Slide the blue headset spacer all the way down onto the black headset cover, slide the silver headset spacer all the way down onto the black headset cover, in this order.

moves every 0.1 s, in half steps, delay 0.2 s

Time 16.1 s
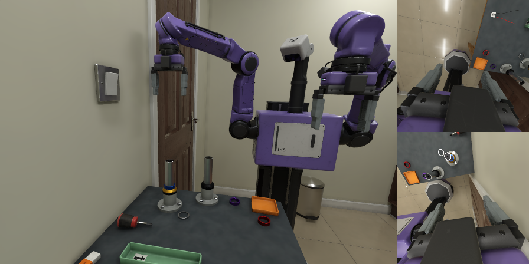C512 R475507423500600500402500520094e549473457 L586525361500600500402500520094e649484414

hold
R500496500 L500496500
R500484500e500484500 L500484500e500484500
R500468500e500468500 L500468500e500468500
R500450500e500452500 L500450500e500452500
R501434502e496444501 L501434502e498446501
R503430501e496442501 L501432502e497444499
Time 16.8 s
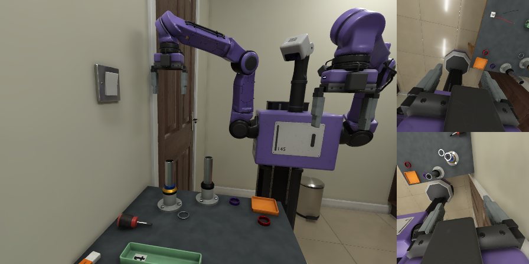C512 R475506423500600500402500520094e549471457 L585523361500600500402500520094e649482414

R500434500e498442501 L500434500e498442501
R500438500e498442501 L500438500e500442500
R500442500e500442500 L502440499e500442500
R500444500e500442500 L500444500e500442500
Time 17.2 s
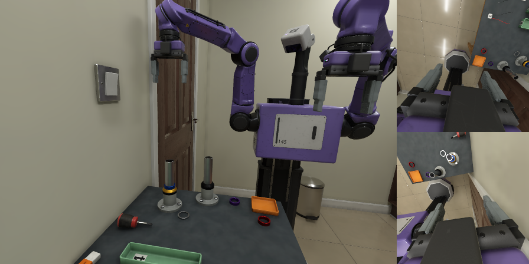C512 R475494423500600500402500520094e548460457 L585512361500600500402500520094e649472414

R500444500e502442499 L502444499e500442500
R500442500e500442500 L500442500e500442500
R500442500e500442500 L500442500e500442500
R500448500e502442499 L500450500e502440499
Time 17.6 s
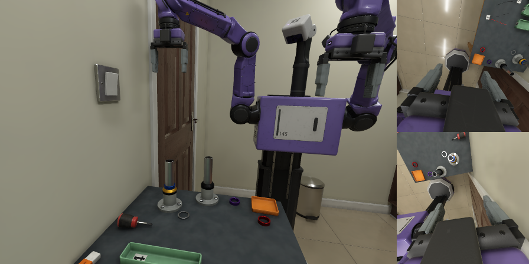C512 R475485423500600500402500520094e548451457 L586503361500600500402500520094e649463414

R500462500e506450498 L500464500e504448500
hold
R502492499
hold
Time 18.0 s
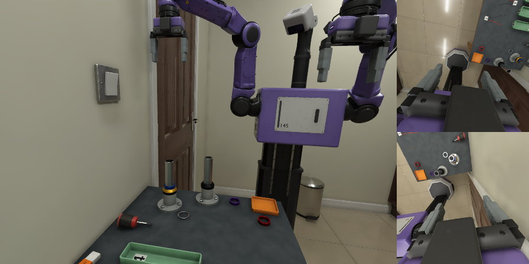C512 R475478423500600500402500520094e548445457 L585496361500600500402500520094e649456414

hold
hold
hold
R501516493500500500460e507504486
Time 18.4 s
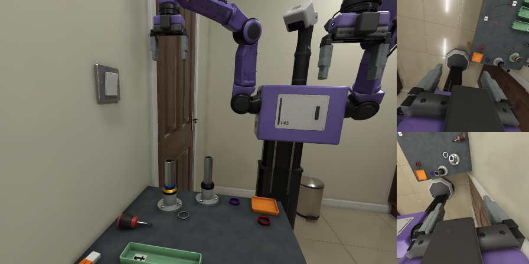C512 R475478423500600500402500520094e549443457 L585495361500600500402500520094e649454414

R503538481e512506476
R504570466e516508465
R504594451e516512459
R505614442e514514454
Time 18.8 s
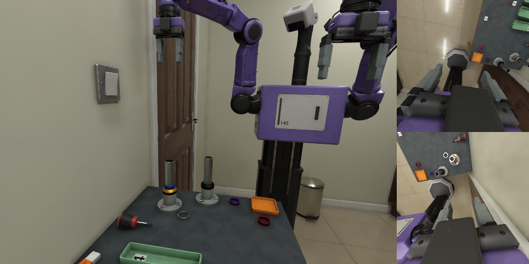C512 R475482421500600500402500520054e550444454 L586495361500600500402500520094e649454414

R507624437e512518450
R507628437e507520448
R507630437e502524445
R508630434e497526443
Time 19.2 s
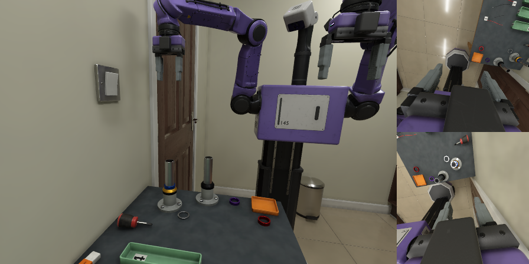C512 R476500411500600500402500520054e552446447 L585495361500600500402500520094e649454414

R508630434e492530443
R508632434e487532441
R506632435e484536439
R506634439e481540441
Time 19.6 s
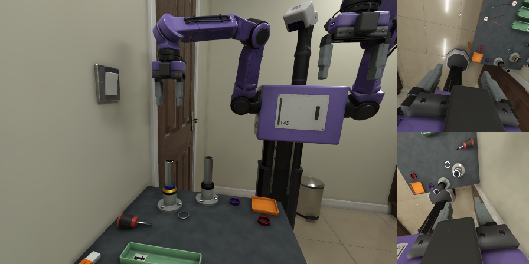C512 R477518402500600501402500520054e552449440 L585495361500600500402500520094e649454414

R506634446e479544442
R505634459e477544447
R504628473e477542453
R503608486e479534463
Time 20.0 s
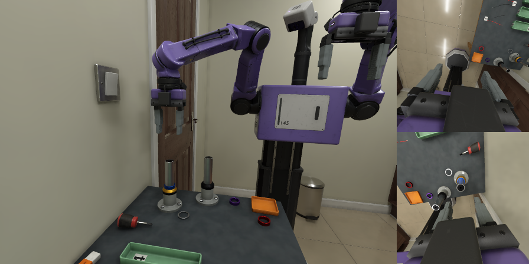C512 R479541392500600501402500520054e548457428 L585495361500600500402500520094e649454414

R500582496e483526474
R500548500e490514485
R501524502e495508493
hold
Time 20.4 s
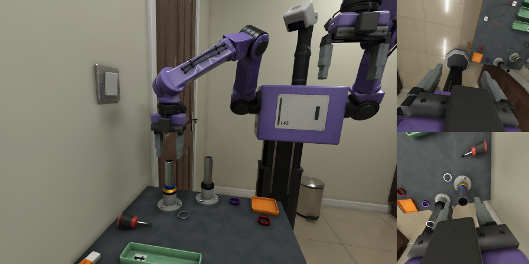C512 R479556391500600501402500520054e545462423 L585495361500600500402500520094e649454414

hold
hold
hold
R500516500
R500534500
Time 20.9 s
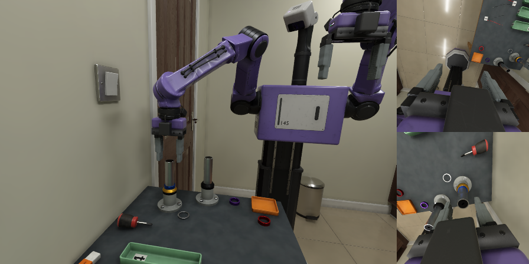C512 R479557391500600500402500520054e545462423 L586495361500600500402500520094e649454414

R502562499
R502580499
R502590499e476536473
R500588500e476538473
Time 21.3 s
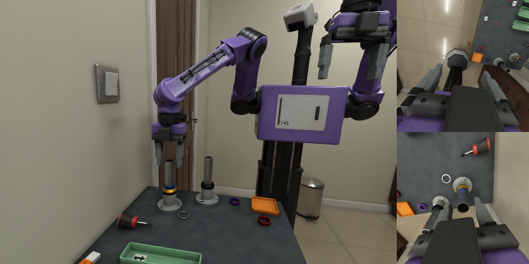C512 R479563391500600500402500520054e544463422 L586495361500600500402500520094e649454414

R501570502e482532477
R501550502
R501528502
hold
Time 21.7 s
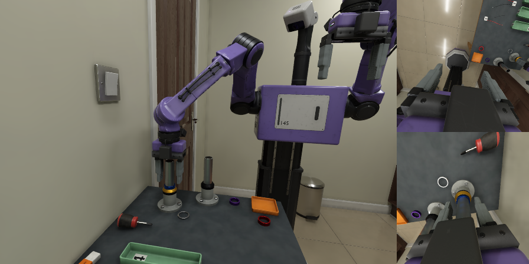C512 R479576390500600500402500520054e539470417 L585495361500600500402500520094e649454414

hold
hold
hold
R500500500500500500460
R500500500500500500460
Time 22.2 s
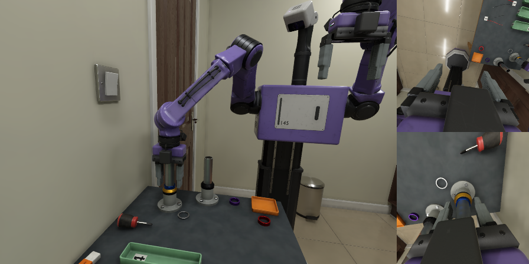C512 R479578391500600500402500520054e539471416 L585495361500600500402500520094e649454414

R500500500500500500461
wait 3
R502494499
R502484499
R502472499
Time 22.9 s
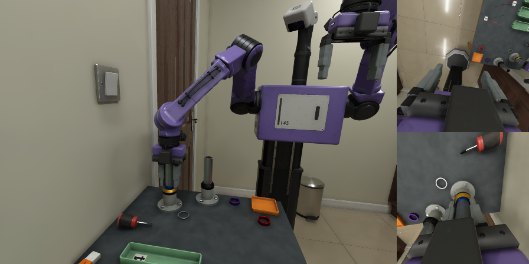C512 R479578391500600500402500520034e539471416 L585495361500600500402500520094e649454414

R502466499
R502462499
R502462499
R502462499
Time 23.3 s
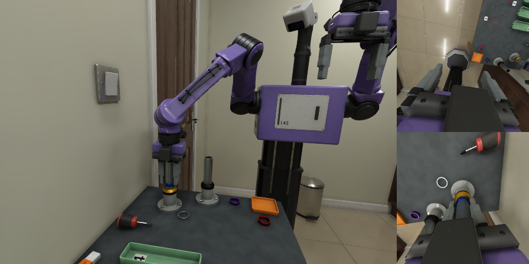C512 R479575391500600500402500520034e540468418 L585495361500600500402500520094e649454414

R502462499
R502462499
R502458499
R502454499e517484510
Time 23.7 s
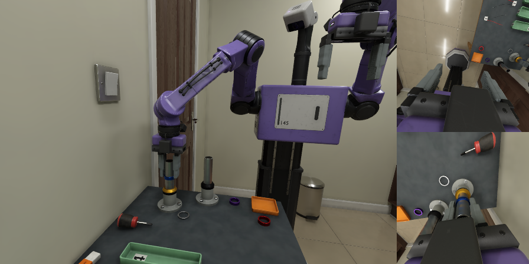C512 R479570391500600500402500520034e541466419 L585495361500600500402500520094e649454414

R502450499e516484513
R502448499e516484513
R502450499e516484513
R502446499e513480516
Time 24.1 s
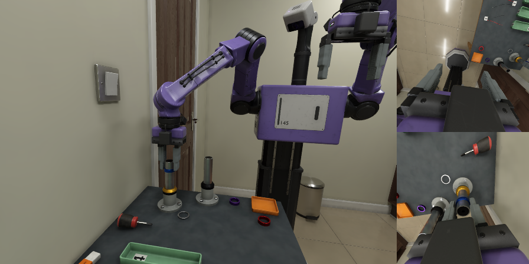C512 R479563391500600500402500520034e543464421 L585495361500600500402500520094e649454414

R504440500e518480519
R526440507e535474523
R562452516e563470529
R597468528500500500500e582462545
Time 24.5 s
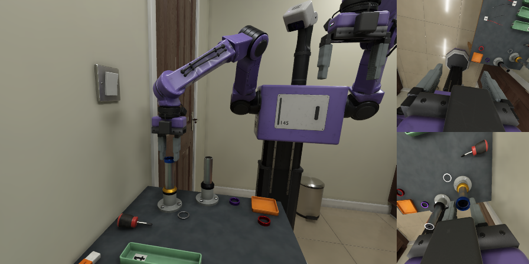C512 R479555391500600500402500520034e546461424 L585495361500600500402500520094e649454414

R624484535e582452566
R630494539e572448583
R625500538e557450589
R603508532e536460578
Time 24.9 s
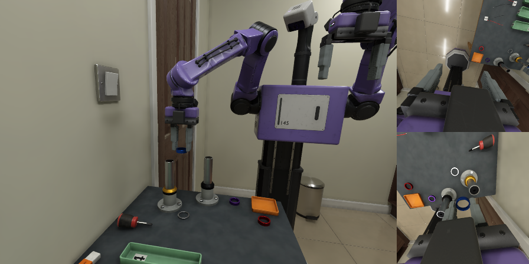C512 R493549394499600499402499521034e559453433 L586495361500600500402500520094e649454414

R574518522e514474552
R544522513
hold
hold
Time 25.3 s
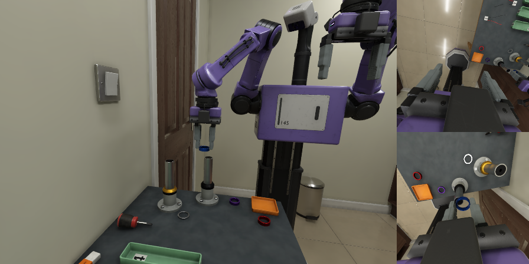C512 R508550400499600500402499521034e563448443 L586495361500600500402500520094e649454414

hold
R503500501
hold
hold
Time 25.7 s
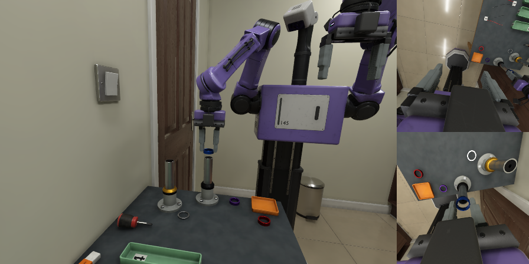C512 R510552400500600500402500521034e563448443 L585495361500600500402500520094e649454414

R499508503497500486500
R495516504494500474500
R493520505493500466500
R493520503492500469500
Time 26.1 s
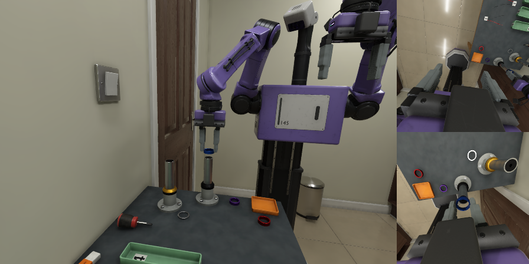C512 R510552400503600499402503520034e559447444 L586495361500600500402500520094e649454414

R494516502494500479500
R500512500
R504508499
R507504497
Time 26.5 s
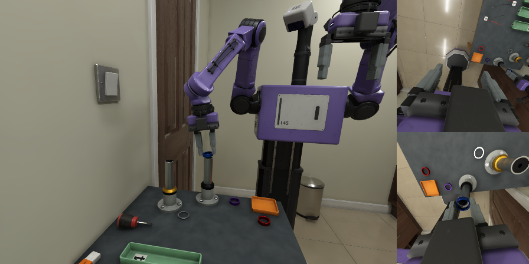C512 R509555401518598496404519520034e548447444 L585495361500600500402500520094e649454414

R508502499502500506500
R506502500503500512500
R504502500506500519500
R506502500505500524500
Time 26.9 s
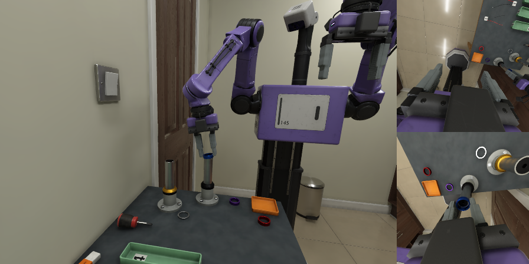C512 R510556400518598496404518520034e550447444 L585495361500600500402500520094e649454414

R504500500506500526500
R504500500505500524500
R504500500504500516500
hold
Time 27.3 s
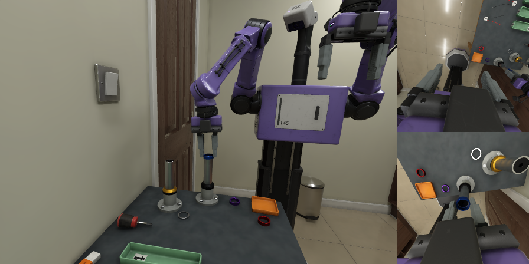C512 R510556400505600498402505520034e559448442 L585495361500600500402500520094e649454414

hold
hold
hold
R502498499502500499500
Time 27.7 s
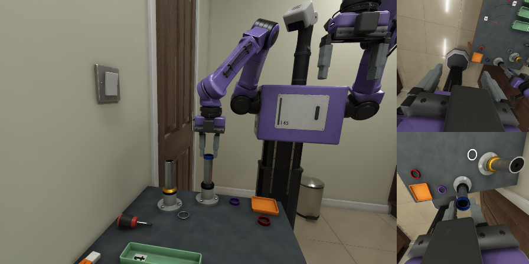C512 R510556400499600500402499520034e562449442 L585495361500600500402500520094e649454414

R500500500
R500502500
R500504500501500497500
R500506500
R500508500
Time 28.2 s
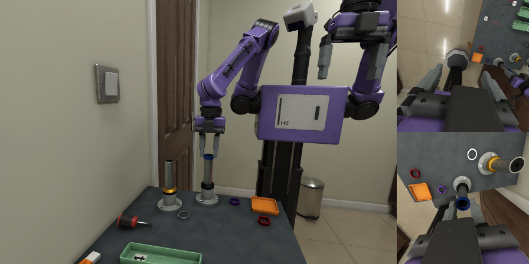C512 R510556400499600501402499520034e561449441 L585495361500600500402500520094e649454414

hold
R502504499
hold
hold
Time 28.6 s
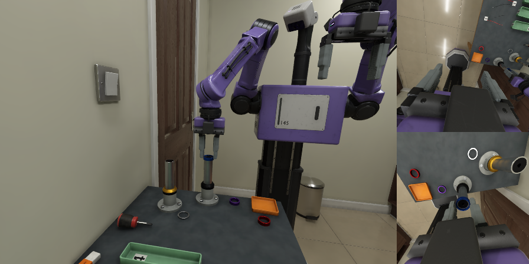C512 R510558400500600501402500520034e560449440 L586495361500600500402500520094e649454414

R500508500500500500509
R500518500
R500526500
R500532500498500501500e491510482
R500534500
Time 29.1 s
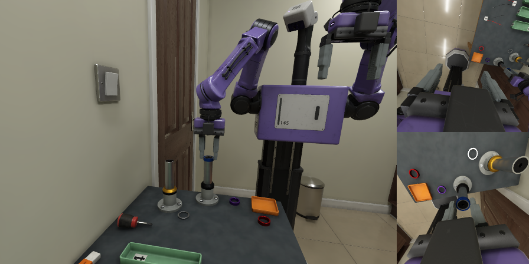C512 R510559400500600501402500520034e559450439 L586495361500600500402500520094e649454414

R500534500
R500534500
R500534500
R500534500
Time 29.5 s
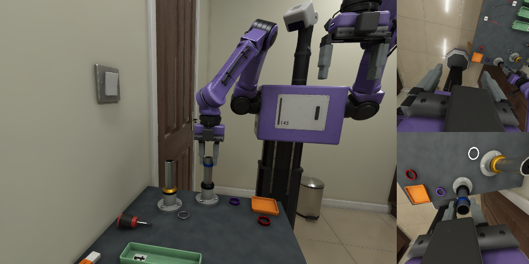C512 R510564400500600500402500520034e558451436 L586495361500600500402500520094e649454414

R500534500
R500534500
R500534500
R500534500
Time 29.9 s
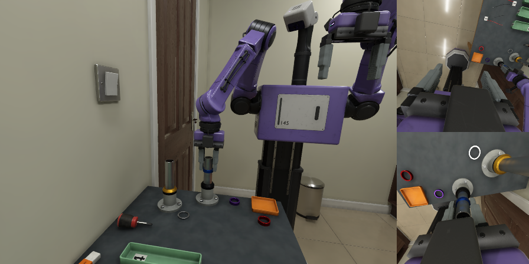C512 R510569400500600500402500520034e556452434 L586495361500600500402500520094e649454414

R500532500
R500532500
R500530500
R500522500
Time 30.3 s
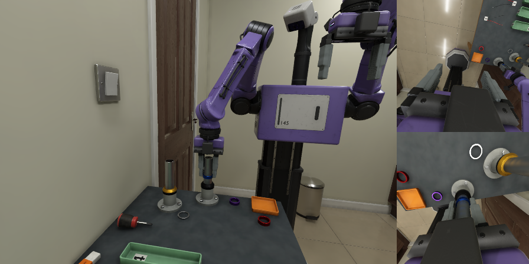C512 R510574400500600500402500520034e553454432 L586495361500600500402500520094e649454414

hold
hold
hold
hold
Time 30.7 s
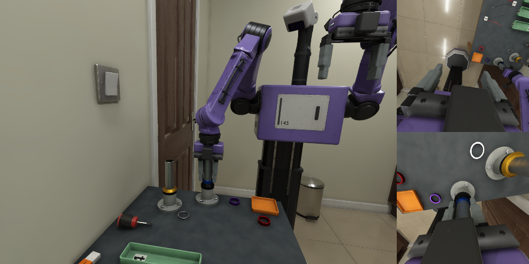C512 R510578400500600500402500520035e550456429 L585495361500600500402500520094e649454414

R501500502500500500512
hold
hold
hold
hold
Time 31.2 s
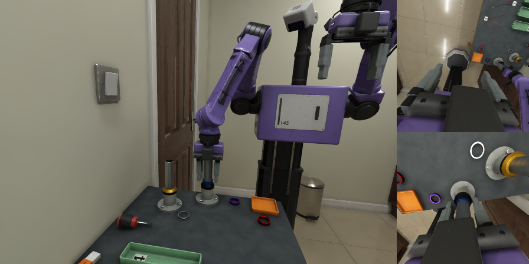C512 R510578400500600500402500520047e550456430 L585495361500600500402500520094e649454414

hold
R500482500
R500460500
R500424500500496500500e543474539
R502398499500490500500e554466554
R499376498500482500500e556464566
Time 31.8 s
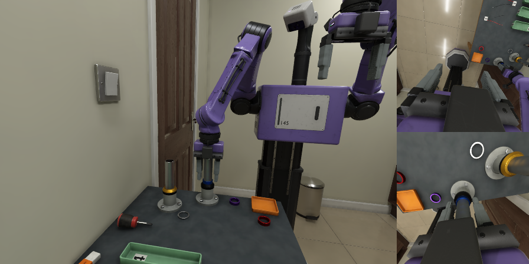C512 R510575400500600500402500520047e553454432 L585495361500600500402500520094e649454414

R495372493500476500500e544466567
R472396468500472500500e507482534
R447430437500472500500e469502493
R424468412502472499500
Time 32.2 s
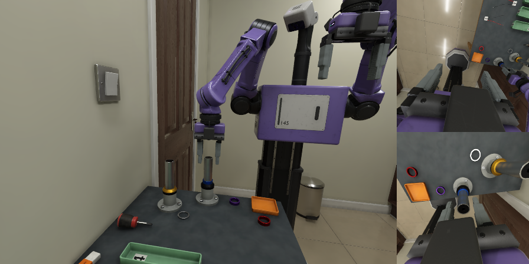C512 R510557400500600499401500511047e560448442 L586495361500600500402500520094e649454414

R414496397502472499500
R415528400500472500500
R427558413500470500500
R448592439498470501500
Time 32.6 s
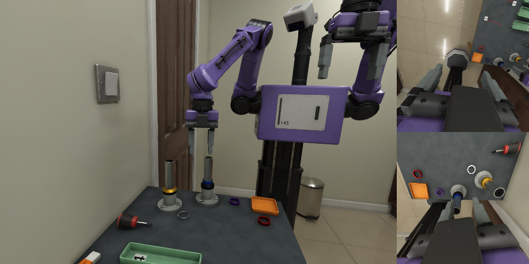C512 R501551389500600500400500498047e553451437 L586495361500600500402500520094e649454414

R468616463498472501500e441562439
R484624483498480501500
R495620493
R499610496
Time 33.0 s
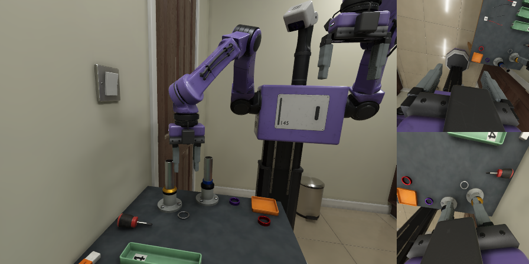C512 R492564377501600501402501481047e538462424 L585495361500600500402500520094e649454414

R500600500499498503500
R501584502
R501568502
R501544502
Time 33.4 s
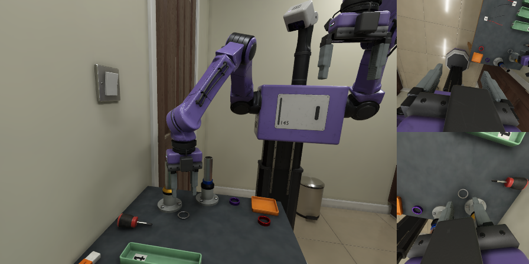C512 R491581376501600501403501477047e534470418 L585495361500600500402500520094e649454414

hold
hold
hold
hold
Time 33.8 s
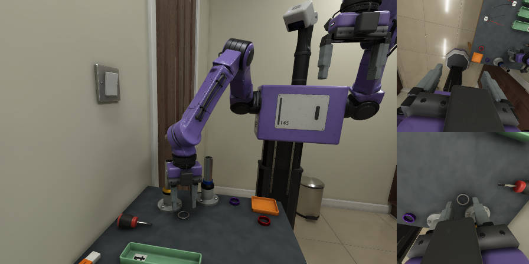C512 R491588376500600500403500477047e533473417 L585495361500600500402500520094e649454414

hold
R500518500
R500534500
R500544500
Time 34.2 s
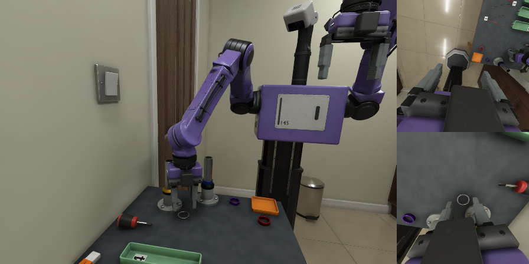C512 R491589376500600500403500477047e532473417 L585495361500600500402500520094e649454414

R500540500
R500528500
hold
hold
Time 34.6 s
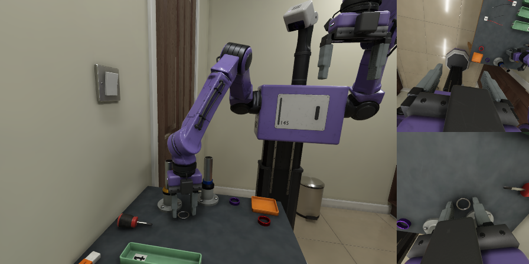C512 R491595376500600500403500477047e531477415 L585495361500600500402500520094e649454414

hold
hold
R500500500500500500460
R500500500500500500460
R501500502500500500490
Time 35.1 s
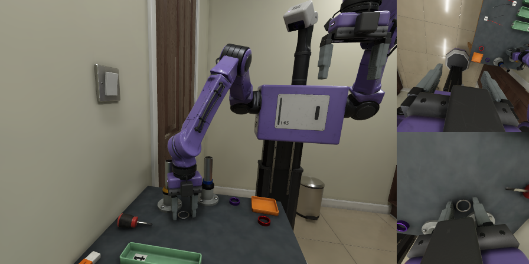C512 R491596376500600500403500477047e530477414 L586495361500600500402500520094e649454414

R501500502500500500490
R501500502500500500490
R500500500
R500492500
R500476500
R500454500e518472512
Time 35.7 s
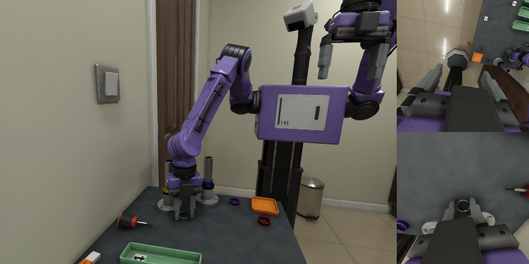C512 R491596376500600500403500477034e530477414 L585495361500600500402500520094e649454414

R500432500e523460519
R502418499e527454524
R502408499e527450530
R502402499e529448534
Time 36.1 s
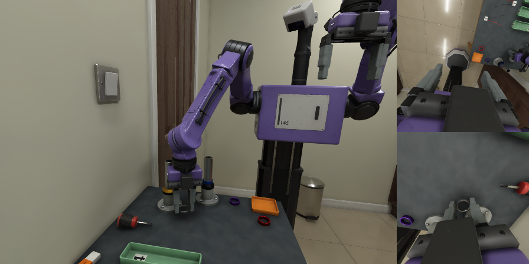C512 R491587376500600500403500477034e533472417 L585495361500600500402500520094e649454414

R501392502e528446538
R501382502e530446542
R501370504e534444547
R513374516e541442555
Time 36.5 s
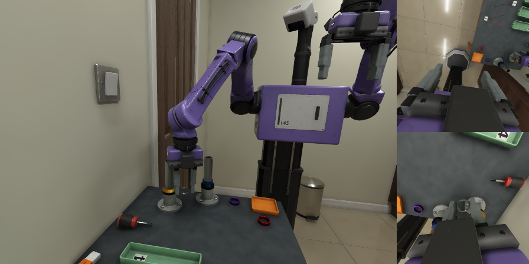C512 R491571376500600500403500477034e537464423 L585495361500600500402500520094e649454414

R533386539e554438565
R556416564e563438572
R575450584e573444574
R581480595e572452573
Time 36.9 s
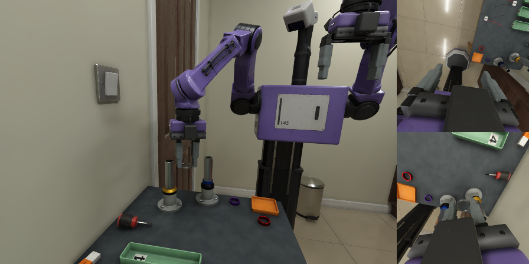C512 R495553380499600500403499477034e545454432 L585495361500600500402500520094e649454414

R580498593e568464568
R568508578e555474556
R550512560e537484539
R533514539e522490522
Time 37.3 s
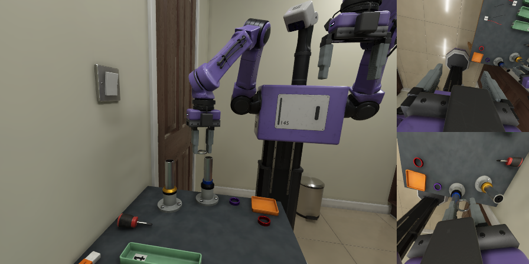C512 R506551394499600499403499477034e555448443 L586495361500600500402500520094e649454414

Re511496511
hold
hold
hold
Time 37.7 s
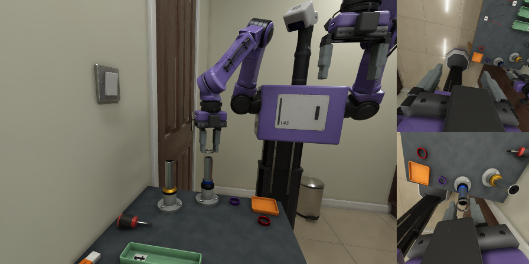C512 R510552399500600500403500477034e558446446 L585495361500600500402500520094e649454414

hold
R500508500501500487500
R497518499505500474500
R493522499506500467500
R491524499506500467500
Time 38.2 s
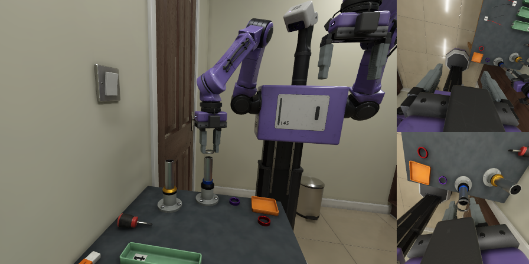C512 R511553399505600501403505477034e554447445 L586495361500600500402500520094e649454414

R494518500504500477500
R500514500
R504506500
R509502501500500500500
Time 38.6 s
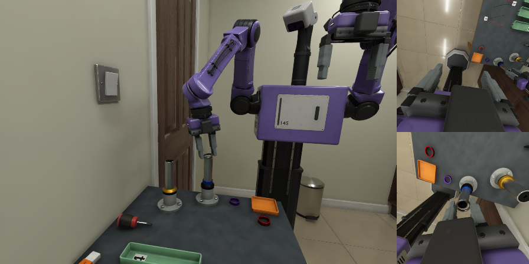C512 R509556399519598504405519477034e544448443 L585495361500600500402500520094e649454414

R507502501499500507500
R505502502497500514500
R504502500496500521500
R504502500494500524500
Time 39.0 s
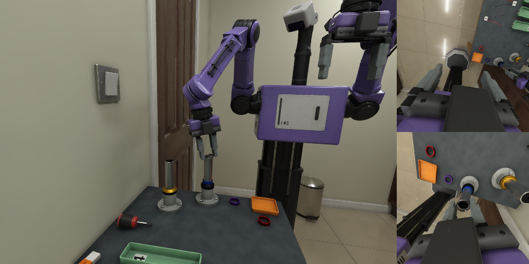C512 R510557399518598504404518477034e544448443 L586495361500600500402500520094e649454414

R504500500495500526500
R504500500496500523500
R503500501498500516500
hold
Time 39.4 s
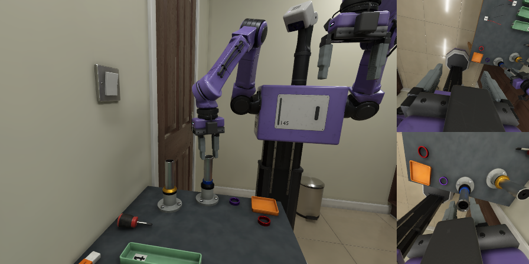C512 R510557399503600500403503477034e554447444 L585495361500600500402500520094e649454414

hold
hold
hold
R502500499
hold
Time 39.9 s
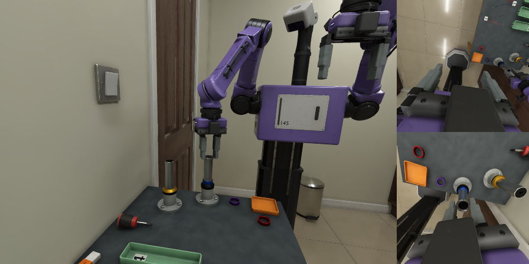C512 R510557399499600500403499477034e556447444 L585495361500600500402500520094e649454414

R500502500
R500504500
R500508500
R500508500
R500508500499500498500
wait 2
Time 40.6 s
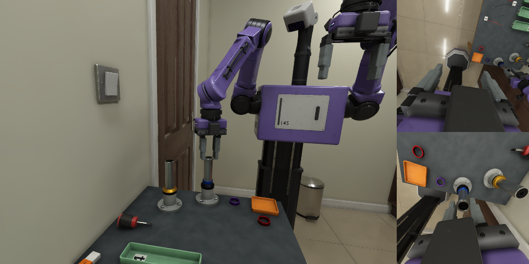C512 R510559399500600500403500477034e555448443 L586495361500600500402500520094e649454414

hold
hold
R500506500500500500509
R500512500
R500518500e500506485
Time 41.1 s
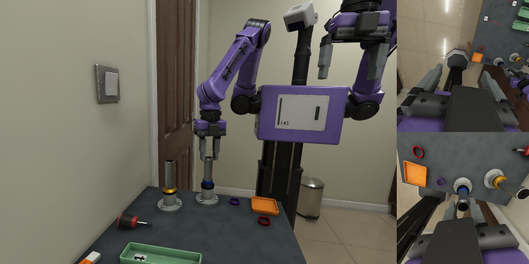C512 R510559399500600500403500477034e554448443 L586495361500600500402500520094e649454414

R500520500e500506483
R500520500e498506484
R500520500500500500509e492506486
R500520500e491506488
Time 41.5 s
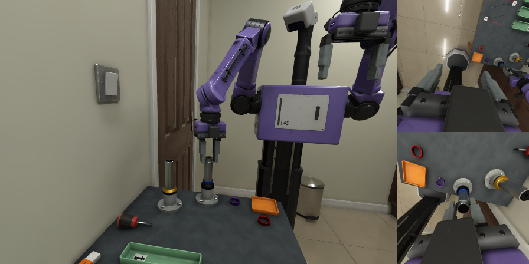C512 R510562399500600500403500477034e554449441 L585495361500600500402500520094e649454414

R500522500e491506488
R500522500e491508488
R500522500e491506488
R500522500e489506489
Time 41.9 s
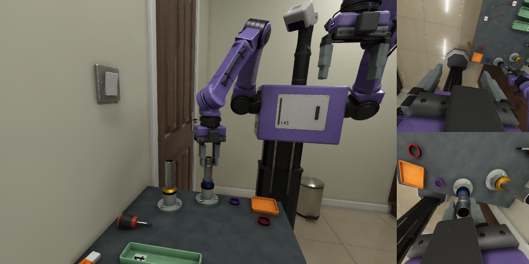C512 R510565399500600500403500477035e553450439 L586495361500600500402500520094e649454414

R500520500e489506489
R500522500e489508487
R500522500e489508487
R500522500e489508487
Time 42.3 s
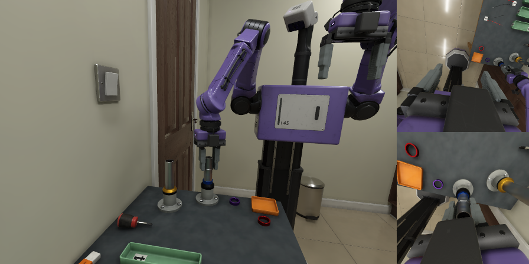C512 R510568399500600499403500477035e552450438 L586495361500600500402500520094e649454414

R500520500e489508489
R500520500e489508489
R500520500e489508489
R500522500e489508487
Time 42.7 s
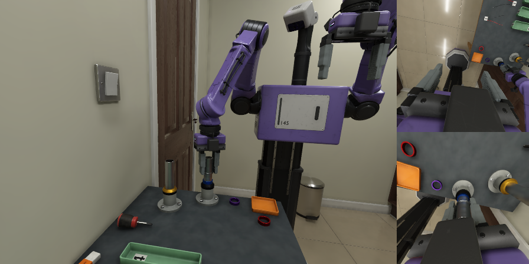C512 R510572399500600500403500477035e549452435 L586495361500600500402500520094e649454414

R500522500e489508487
R500520500e489508487
R500520500e491508488
Re493506492
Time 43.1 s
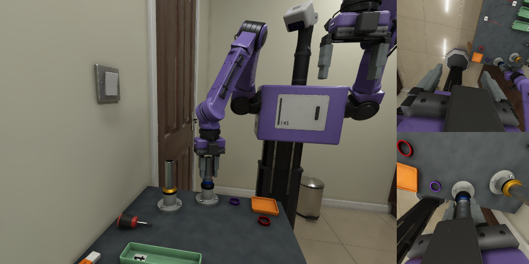C512 R510575399501600500403500477035e548453433 L585495361500600500402500520094e649454414

hold
hold
hold
R500500500501500502530
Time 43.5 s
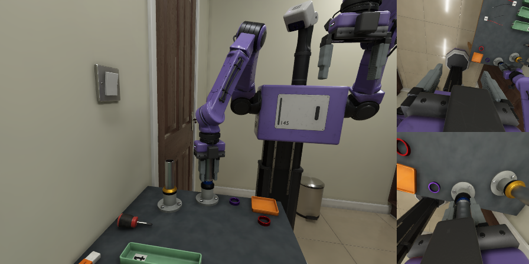C512 R510577399501600500403501477035e547454432 L585495361500600500402500520094e649454414

hold
hold
hold
R501496502
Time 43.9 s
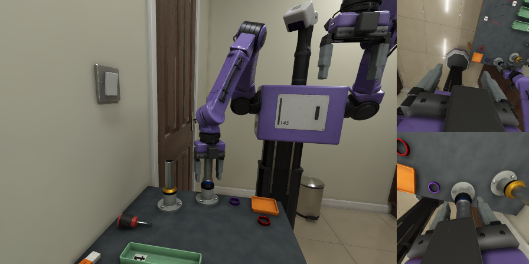C512 R510577399500600500403500477065e547454432 L585495361500600500402500520094e649454414

R501478502
R500454500
R500418500
R500388500
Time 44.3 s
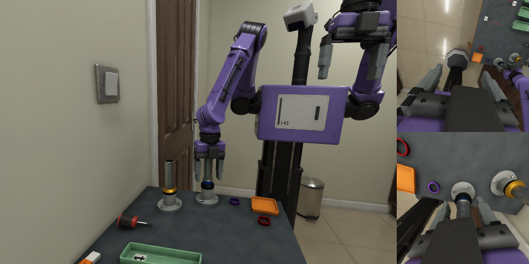C512 R510576399500600500403500477065e549453433 L585495361500600500402500520094e649454414

R501368502
R501364502
R501382502e545476559
R500410500e534486542
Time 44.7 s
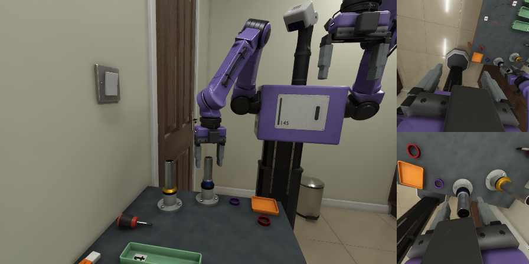C512 R510562399500600500403500477065e554448441 L585495361500600500402500520094e649454414

R498444501
hold
hold
hold
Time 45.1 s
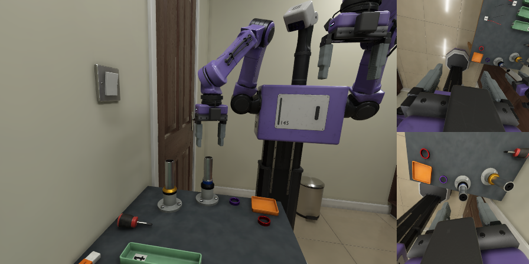C512 R510546399499600500403499477065e560445449 L586495361500600500402500520094e649454414

hold
hold
hold
hold
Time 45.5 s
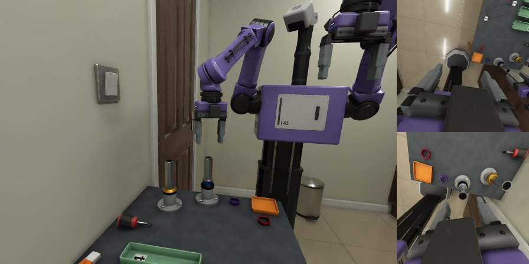C512 R510545399500600500403500477065e560445450 L585495361500600500402500520094e649454414

hold
hold
hold
hold
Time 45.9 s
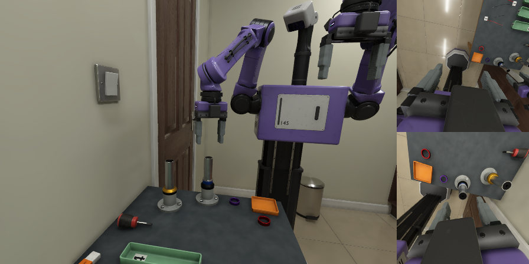C512 R510545399500600500403500477065e560445450 L585495361500600500402500520094e649454414

hold
hold
hold
hold
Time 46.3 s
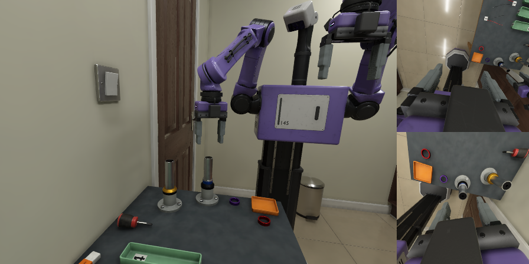C512 R510545399500600500403500477065e560445450 L585495361500600500402500520094e649454414

done
